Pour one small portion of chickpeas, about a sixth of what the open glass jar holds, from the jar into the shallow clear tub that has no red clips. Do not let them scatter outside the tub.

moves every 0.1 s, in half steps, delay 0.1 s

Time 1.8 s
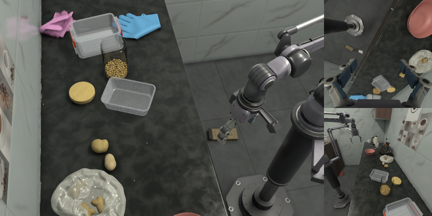C554 R552718386492600500423494437106

hold
R494502504500504500500
R484506508497508501500
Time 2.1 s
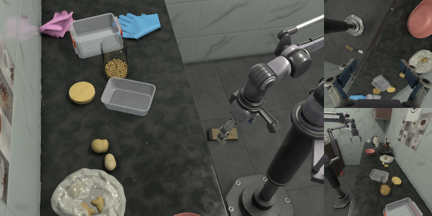C554 R551718386492600500422494438106

R464514520495516502500
R446520532494526504500
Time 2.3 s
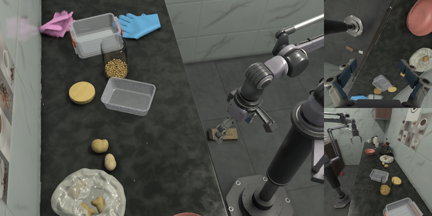C554 R548720388491600499419492442106

R435524543491534505500
R431526547491536507500
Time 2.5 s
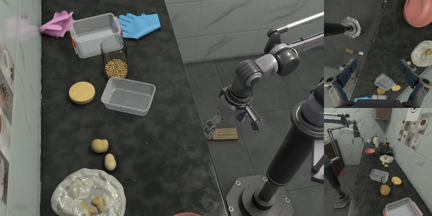C554 R541722393489599497413489453106

R431526554491538507500
R432524556493538508500
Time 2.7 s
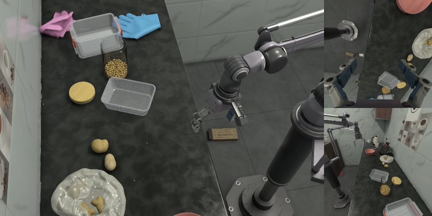C554 R533725398487599495407486466106

R436524560492536510500
R438526563490536509500
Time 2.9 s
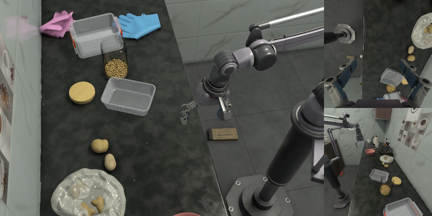C554 R526728405483598494404482479106

R441526565490536509500
R442524567492536510500
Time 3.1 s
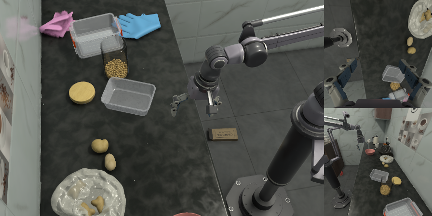C554 R520731412479598493403479494106

R446522569492536510500
R449522572490536509500
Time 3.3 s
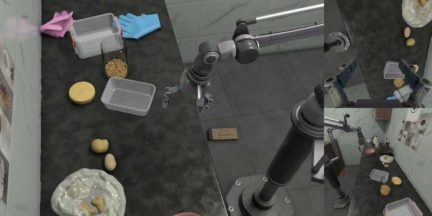C554 R514733419475596492403475508106

R451522573490536509500
R454522576490536509500
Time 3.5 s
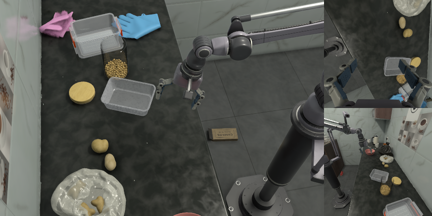C554 R508736428471595492406473522106

R456522575490536509500
R460520577489536511500
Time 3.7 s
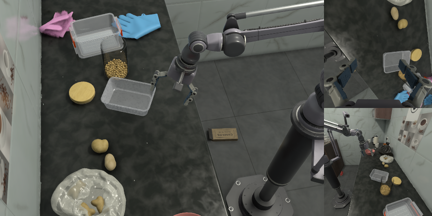C554 R503738436467594492411471535106

R463518576491536511500
R465518576491536511500
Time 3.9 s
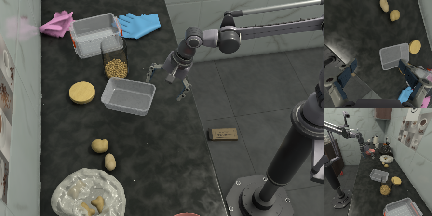C554 R499740444462592493418470548106

R467516575489536511500
R469514576488534513500
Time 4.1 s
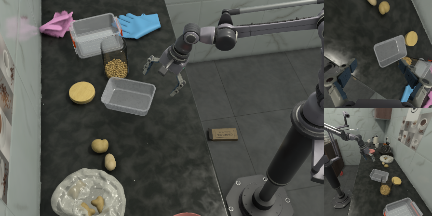C554 R496742452457590495426469560106

R472514573488534513500
R474514574488534513500
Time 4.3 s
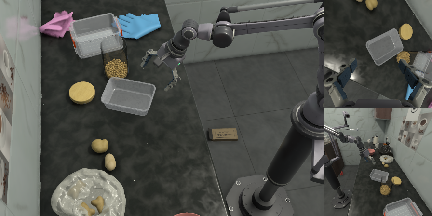C554 R493743460453588496436469570106

R475512572488534513500
R476508570488534514500
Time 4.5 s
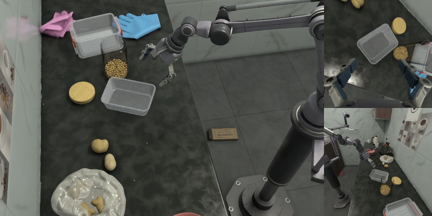C554 R490745468448586499447469579106

R479508567486534514500
R480506565485532515500
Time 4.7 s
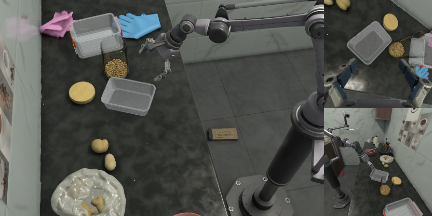C554 R487746476444583501459472587106

R479504563485532515500
R478502558485532515500
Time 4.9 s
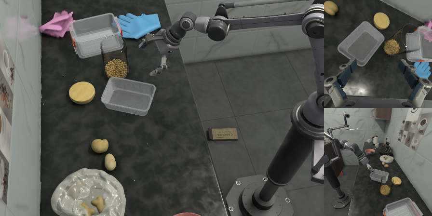C554 R485746482440580503471475592106

R480500554484532517500
R480496548484530519500
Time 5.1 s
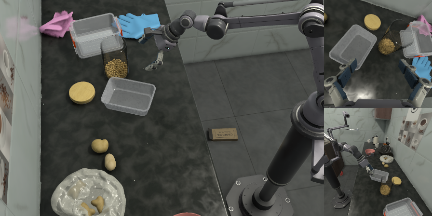C554 R483746488435576506484479597106

R478494543484528519500
R477492536482528518500
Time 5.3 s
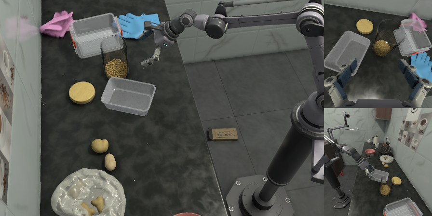C554 R481746493431572508496485599106

R478490528482526518500
R479488520484520517500
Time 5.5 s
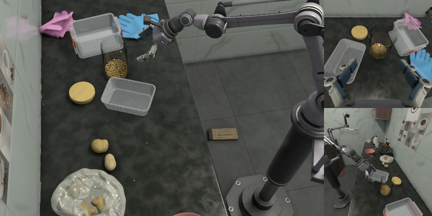C554 R478745496427567510507492599106

R482488512488514513500
R487492505493510508500
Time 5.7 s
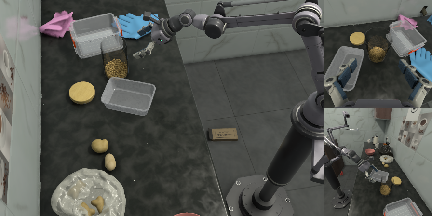C554 R476743498424564511513498599106

R493496501496506505500
hold
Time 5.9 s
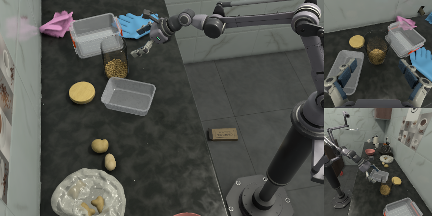C554 R475743498423563512515500599106

hold
R498502499
R489506500
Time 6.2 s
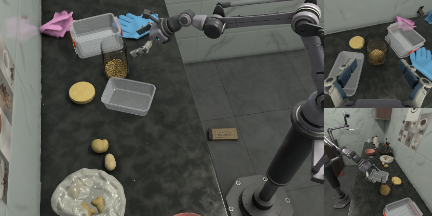C554 R475743498423563512515500599106

R478510500
R465520501
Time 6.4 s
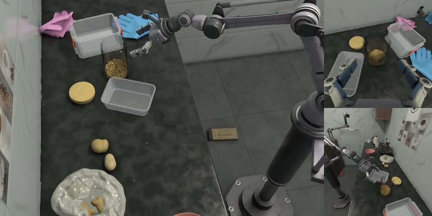C554 R474744498423563512515500599106

R452528502
R445534503
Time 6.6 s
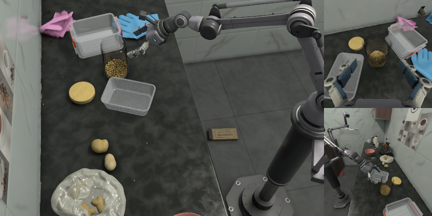C554 R469746498423563512515500599106

R446538506
R449538507
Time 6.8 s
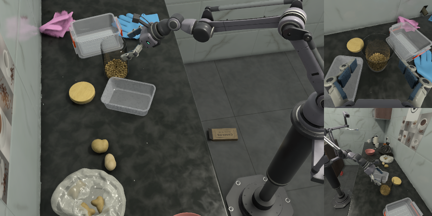C554 R463750499423563512515500599106

R452538506
R459534505
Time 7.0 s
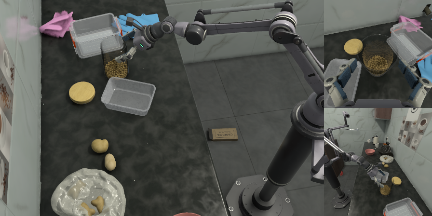C554 R458754500423563512515500599106

R468526504
R479516504
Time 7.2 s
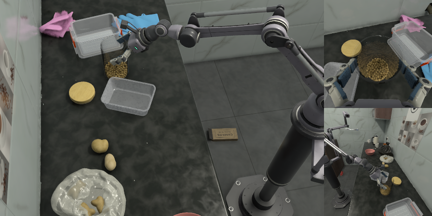C554 R454758500423563512515500599106

R486510503
R493506501
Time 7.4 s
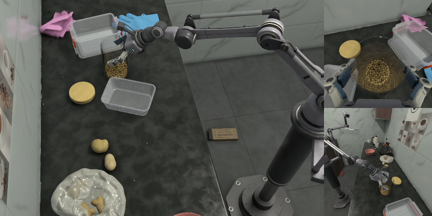C554 R452759500423563512515500599106

hold
hold
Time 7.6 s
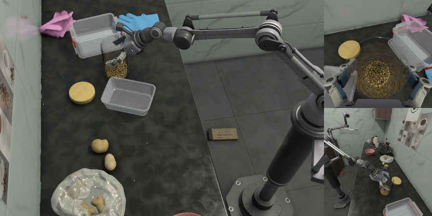C554 R451760501423563512515500599106

R500500500500500500460
R500500500500500500460
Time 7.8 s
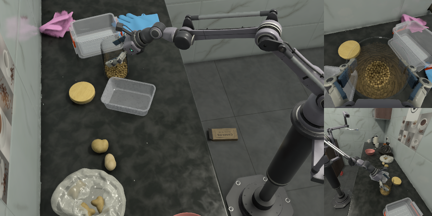C554 R451760500423563512515500599106

R500500500500500500460
R500502500500500500460
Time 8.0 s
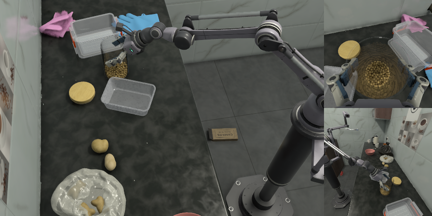C554 R451760500423563512515500599097

R500498500500500500490
R500488500500500500490
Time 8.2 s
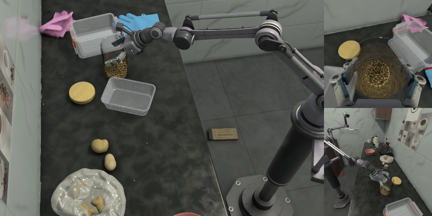C554 R451760500423563512515500599097

R499470502500500500490
R500440500
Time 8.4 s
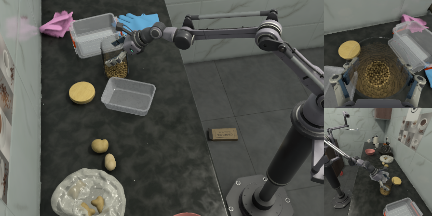C554 R451758500423563512515500599097

R500418500
R500424500
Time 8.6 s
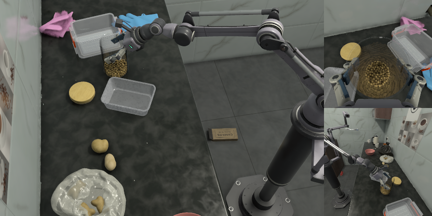C554 R451751501423563512515500599097

R500444500
R500468500
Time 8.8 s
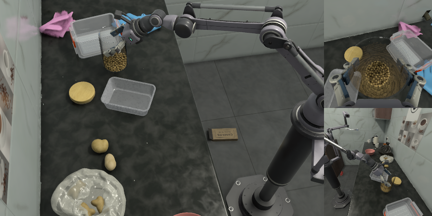C554 R451743501423563512515500599097

hold
hold
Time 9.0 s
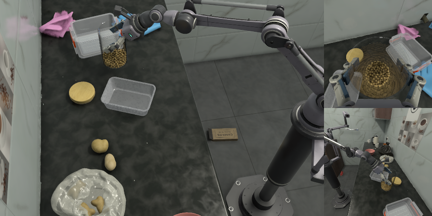C554 R451741501423563512515500599097

hold
R502494494494500500500
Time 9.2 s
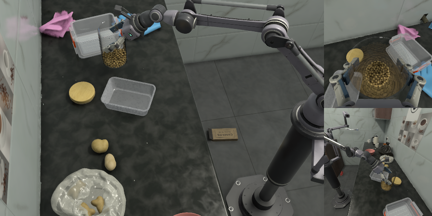C554 R451741501423563512515500599097

R505488489486500498500
R508482480475500498500
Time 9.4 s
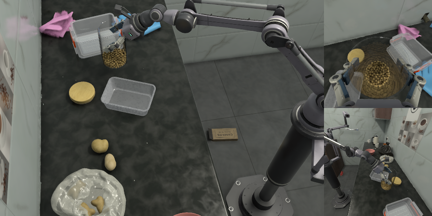C554 R451740499423564509515505599097

R511478468468498498500
R513478458464498498500
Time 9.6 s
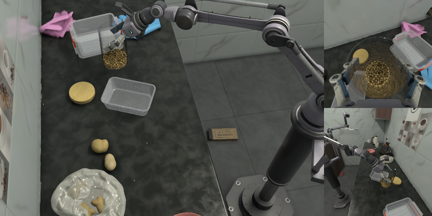C554 R452738496424565501515516598097

R515480452462498498500
R517486447462498498500
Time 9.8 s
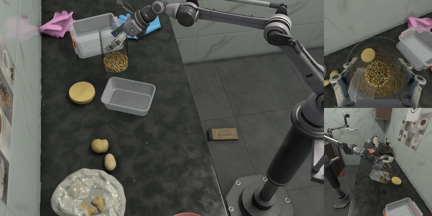C554 R454736491424565491514529594097

R517490442462498498500
R518496440462498498500
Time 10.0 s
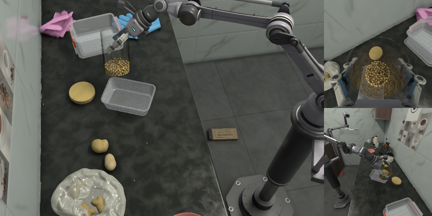C554 R456735485425563482514542590097

R519500438462498498500
R520504435464498498500
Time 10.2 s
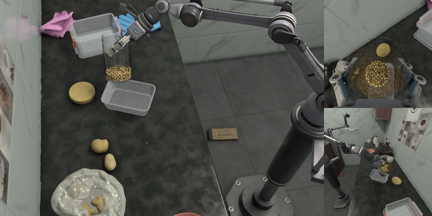C554 R458735479425561473514554583097

R521508433462496498500
R521510433462496498500
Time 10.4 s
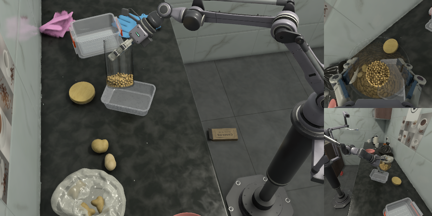C554 R460736471426557464514565575097

R519514437463498496500
R519518437463498496500
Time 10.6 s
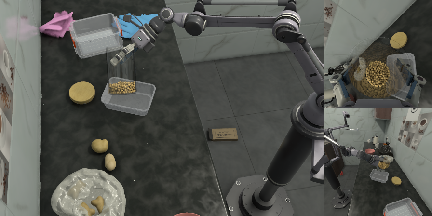C554 R462737464427552456514574566097

R520520439462498498500
R519524443462498498500
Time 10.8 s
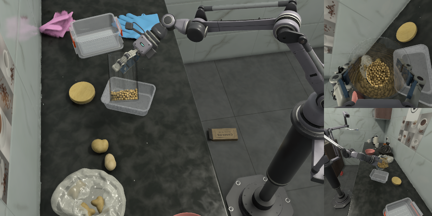C554 R464739458428546449514582555097

R517526448462498498500
R515528452462496498500
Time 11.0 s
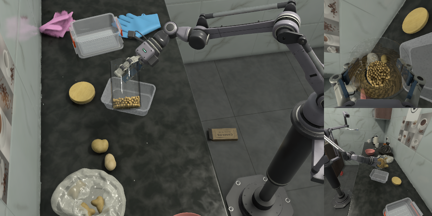C554 R466742452428539443514589543097

R513530458462496498500
R510532465463498496500
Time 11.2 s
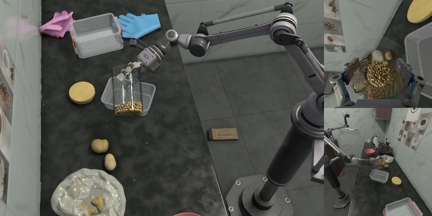C554 R467746447429531437515594530097

R509532471465498496500
R506524481475498498500
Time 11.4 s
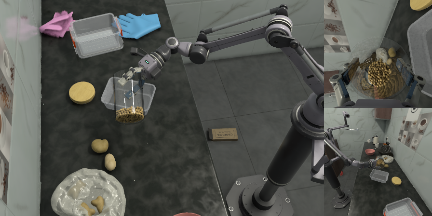C554 R468749444430524433516597518097

R503516493484498498500
R501508498
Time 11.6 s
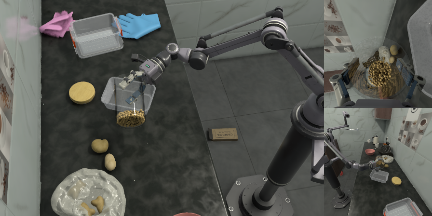C554 R469751443430520431516598512097

hold
hold
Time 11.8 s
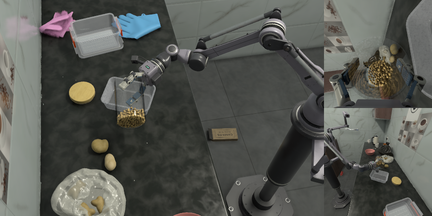C554 R469752443431520431517598511097

hold
R500498500497500501500
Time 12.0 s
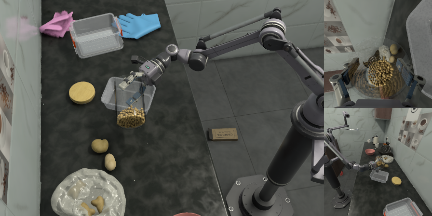C554 R469752443431520431517598511097

hold
hold
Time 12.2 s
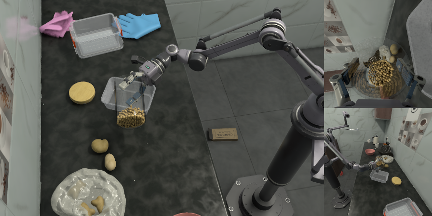C554 R469752443431519431516598511097

hold
hold
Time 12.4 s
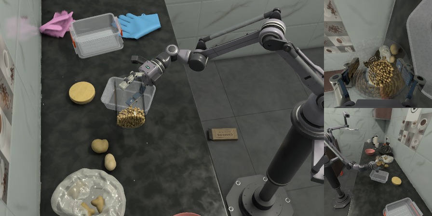C554 R469752443431519431516598511097

R500498500498500499500
hold
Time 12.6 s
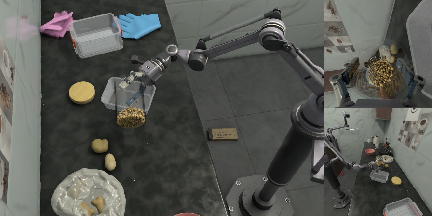C554 R469752443431519431516598511097

hold
R500498504488500497500
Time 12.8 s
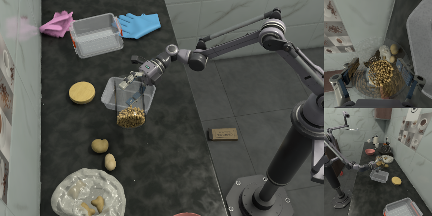C554 R469752443431519431516598511097

R499498508477500497500
R500498511475500498500
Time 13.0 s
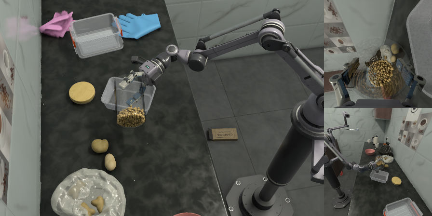C554 R469751444431514429517598503097

R500498511476500496500
R499498513476500496500
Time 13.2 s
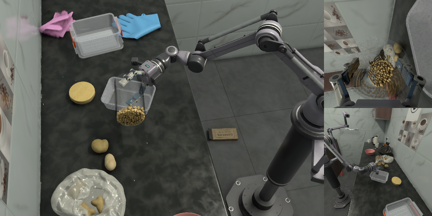C554 R469751445431509428518598494097

R497496512477500497500
R500496506486500498500
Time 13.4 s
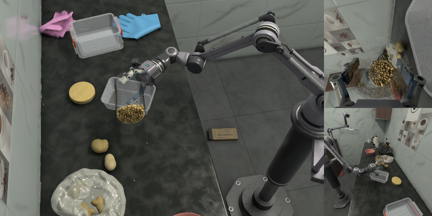C554 R468751446431503428519597486097

R499498502
R500500500
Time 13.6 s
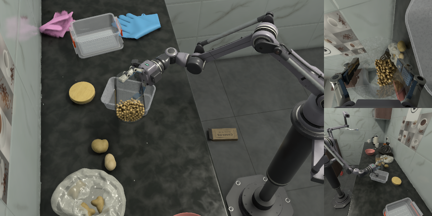C554 R468751446431502428519597484097

hold
R500500500498500499500
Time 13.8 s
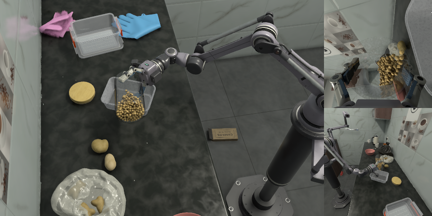C554 R468751446431502428519597484097

hold
R500498500
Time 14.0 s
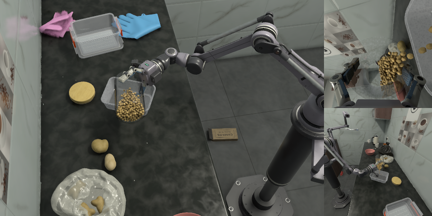C554 R468751446431502428520597484097

hold
hold
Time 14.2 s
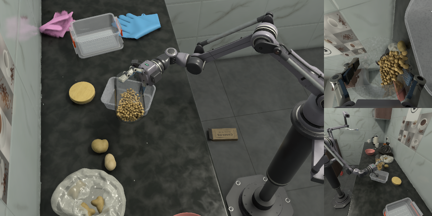C554 R468751446431502428520597484097

hold
hold
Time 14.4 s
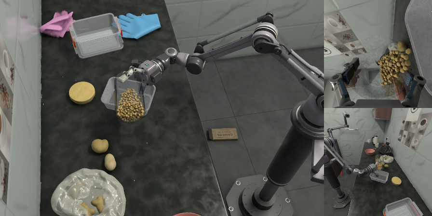C554 R468751446431502428520597484097

hold
hold
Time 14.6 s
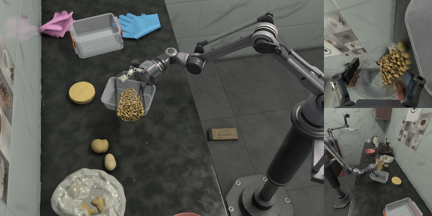C554 R468751446431502428520597484097

hold
hold
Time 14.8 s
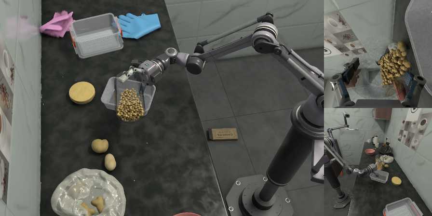C554 R468751446431502428520597484097

hold
hold
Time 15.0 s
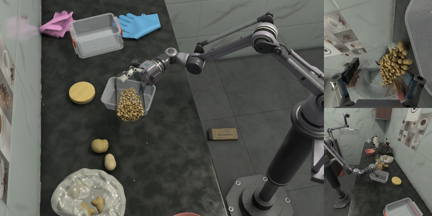C554 R468751446431502428520597484097

R500498500496500500500
hold
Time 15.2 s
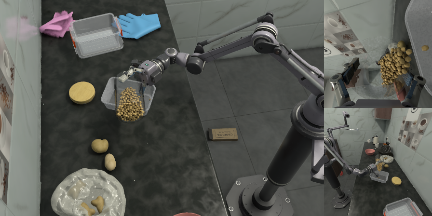C554 R468751446431501428520597483097

hold
R499500502498500499500
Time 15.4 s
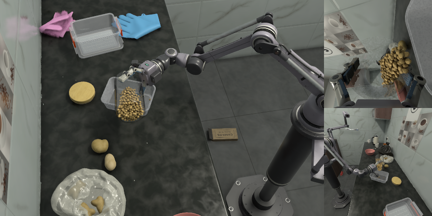C554 R468751446431501428519596482097

hold
R500498500
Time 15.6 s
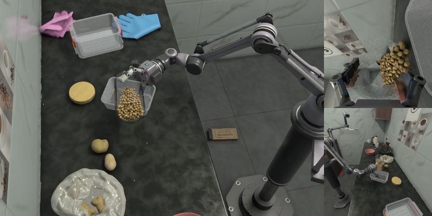C554 R468751447431500428520596482097

hold
hold
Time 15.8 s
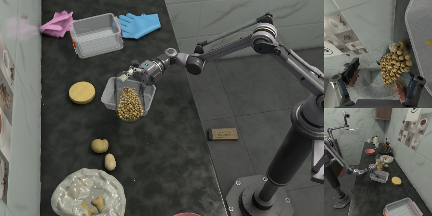C554 R468751446431501428520596482097

hold
hold
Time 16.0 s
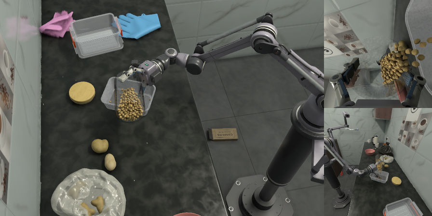C554 R468751446431501428520596482097

R501502492514500502500
R502504486531500504500
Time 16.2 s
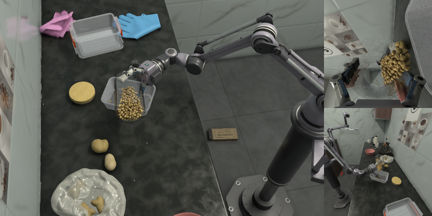C554 R468751446431503428519597486097

R503502482537500504500
R502500486535500504500
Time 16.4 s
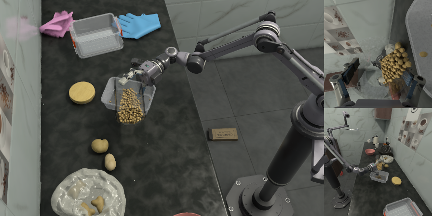C554 R469752444431512429517599500097

R501500492521500502500
hold
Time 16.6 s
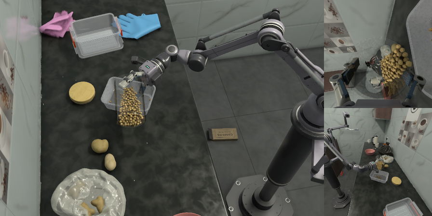C554 R469752443431518430516598510097

hold
hold
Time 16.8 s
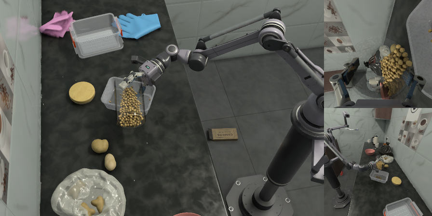C554 R469752443431519430516598510097

hold
R500498500500500500500
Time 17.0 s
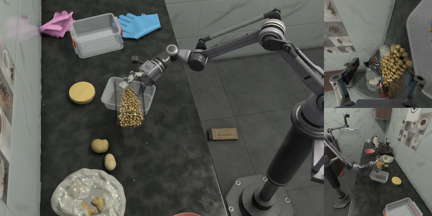C554 R469752443431518430516598510097

hold
R500494500504500500500
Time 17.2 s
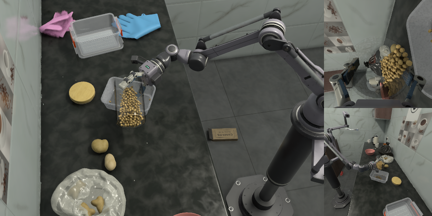C554 R469752443431519430516598510097

R500488504509502499500
R497480514519502501500
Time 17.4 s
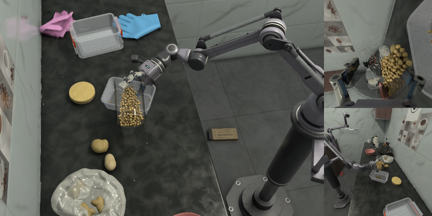C554 R469750443430521432516598514097

R492470525530502501500
R490466535536502502500
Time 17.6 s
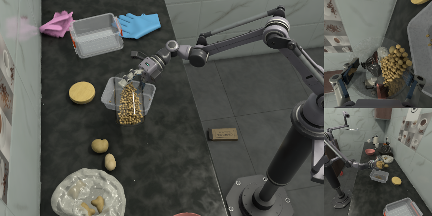C554 R468748446430528435516596525097

R487466542535502504500
R486468550537502504500
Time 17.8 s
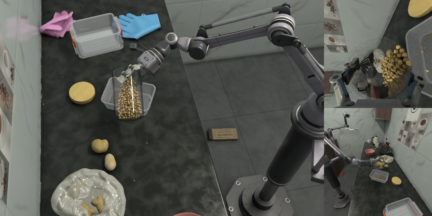C554 R466744450429536440515591538097

R484472554538502502500
R482476560538502502500
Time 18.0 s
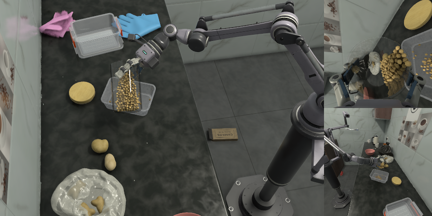C554 R465741456429544446514585551097

R481478563538502502500
R479482567538502502500
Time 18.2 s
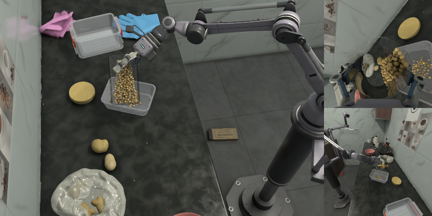C554 R463739463428551453514577562097

R479484567537504504500
R478488569537504504500
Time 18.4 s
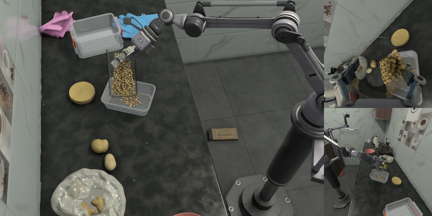C554 R460737470427556462514567573097

R479492567538502502500
R479494567538502502500
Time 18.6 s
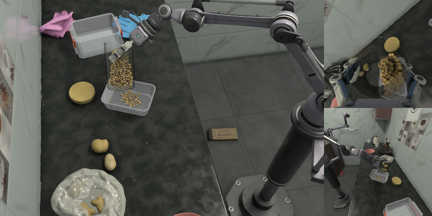C554 R458736477426561471514556582097

R480498565538502502500
R481502562538502502500
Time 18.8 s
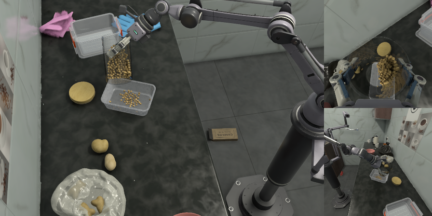C554 R456736484425564480514544589097

R482504560540504503500
R484506554540504503500
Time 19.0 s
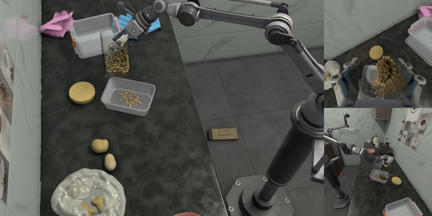C554 R454737491425565491514530594097

R487510547538502502500
R489524539535502504500
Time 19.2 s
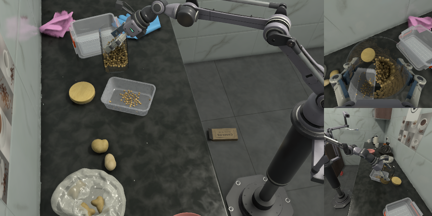C554 R452738496424565500515516598097

R491542529532502502500
R495558517521502502500
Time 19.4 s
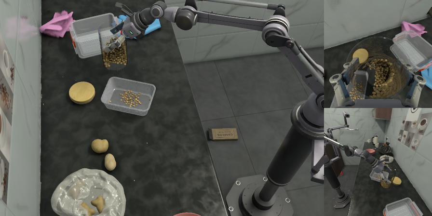C554 R451742500423563509515504599097

R500568506508500501500
R501568503
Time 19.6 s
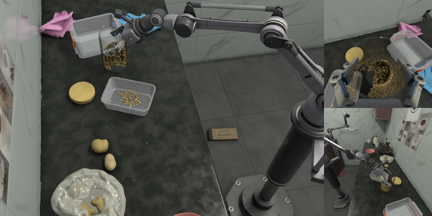C554 R451750501423562511515501599097

R500554500
R500538500
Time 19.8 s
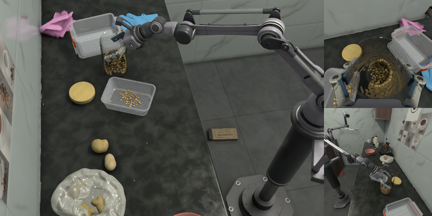C554 R451757501423562511515501599097

R501524498
R500514500
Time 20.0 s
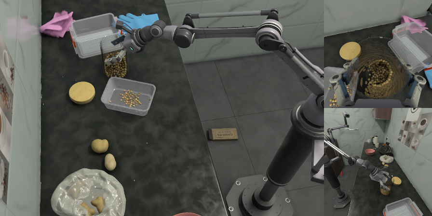C554 R451759501423562511515501599097

R500506500
hold
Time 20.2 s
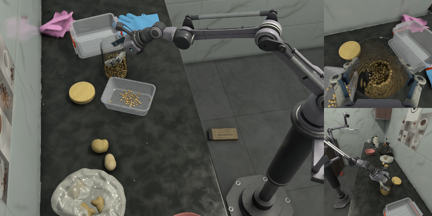C554 R451759500423562511515501599097

R502502501
hold
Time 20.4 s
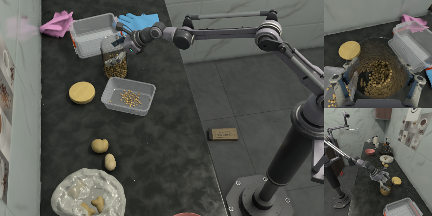C554 R451759500423562511515501599097

hold
hold
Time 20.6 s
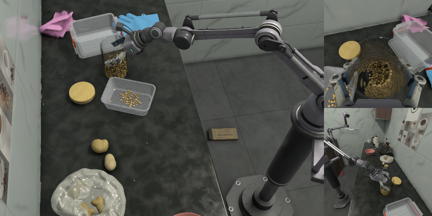C554 R451759500423562511515501599097

R500498500
hold
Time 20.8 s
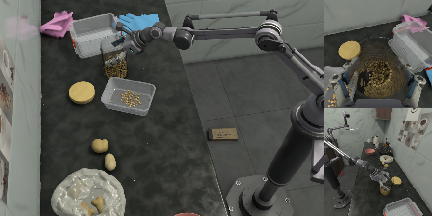C554 R451759500423562511515501599097

hold
hold
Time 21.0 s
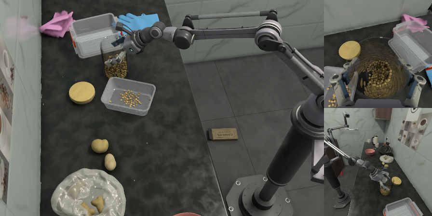C554 R451759500423563511515501599097

R500500500502500501510
hold
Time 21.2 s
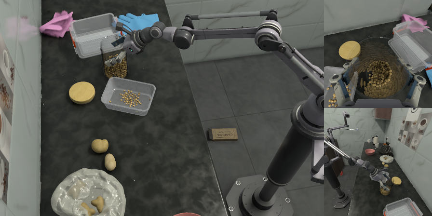C554 R451759501423562511515501599101

R500500500500500500500
hold
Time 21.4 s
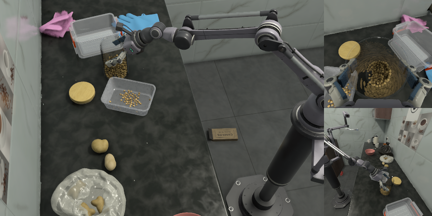C554 R451759500423562512515500599106

R502500501
R509496499
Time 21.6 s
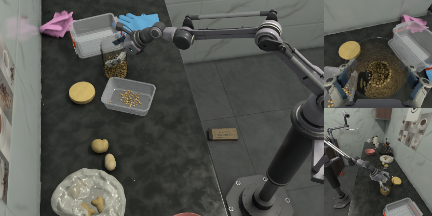C554 R451759501423562511515501599106

R519488497
R533474494501500498500
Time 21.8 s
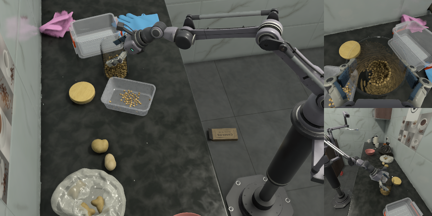C554 R453758500423562512515501599106

R548458494
R559446492
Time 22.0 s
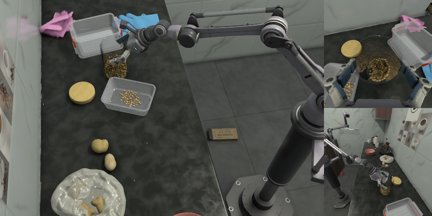C554 R458754500423563512515500599106

R563438489
R560436490
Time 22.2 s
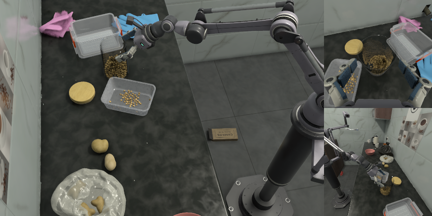C554 R464747498423563512515500599106

R551440493
R536454495
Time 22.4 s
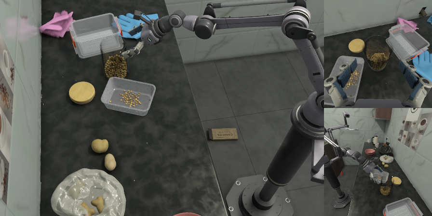C554 R470741498423563512515500599106

R521472496
R509486499
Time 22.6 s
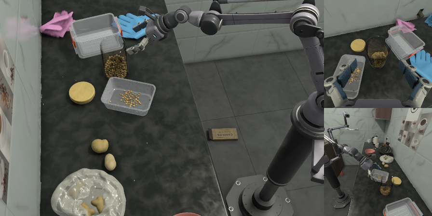C554 R473737497423563512515500599106

hold
R500500500
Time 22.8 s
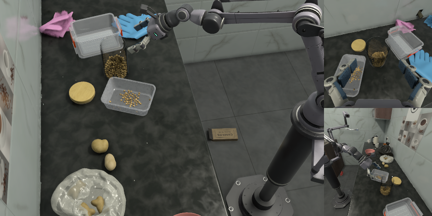C554 R473737497423563512515500599106

hold
hold
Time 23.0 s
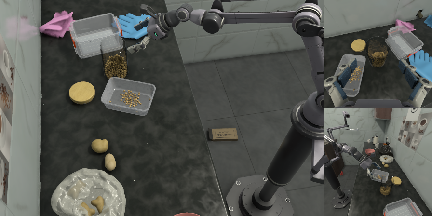C554 R473737497423563512515500599106

hold
hold
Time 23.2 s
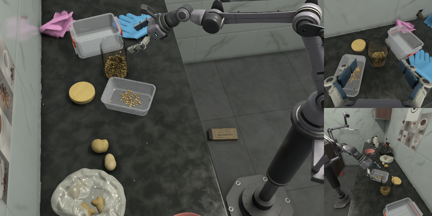C554 R473737497423563512515500599106

hold
hold
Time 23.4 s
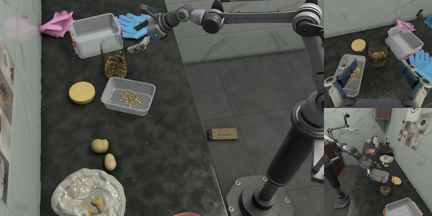C554 R473737497423563512515500599106

hold
hold
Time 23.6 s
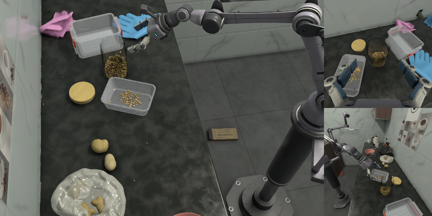C554 R473737497423563512515500599106

done
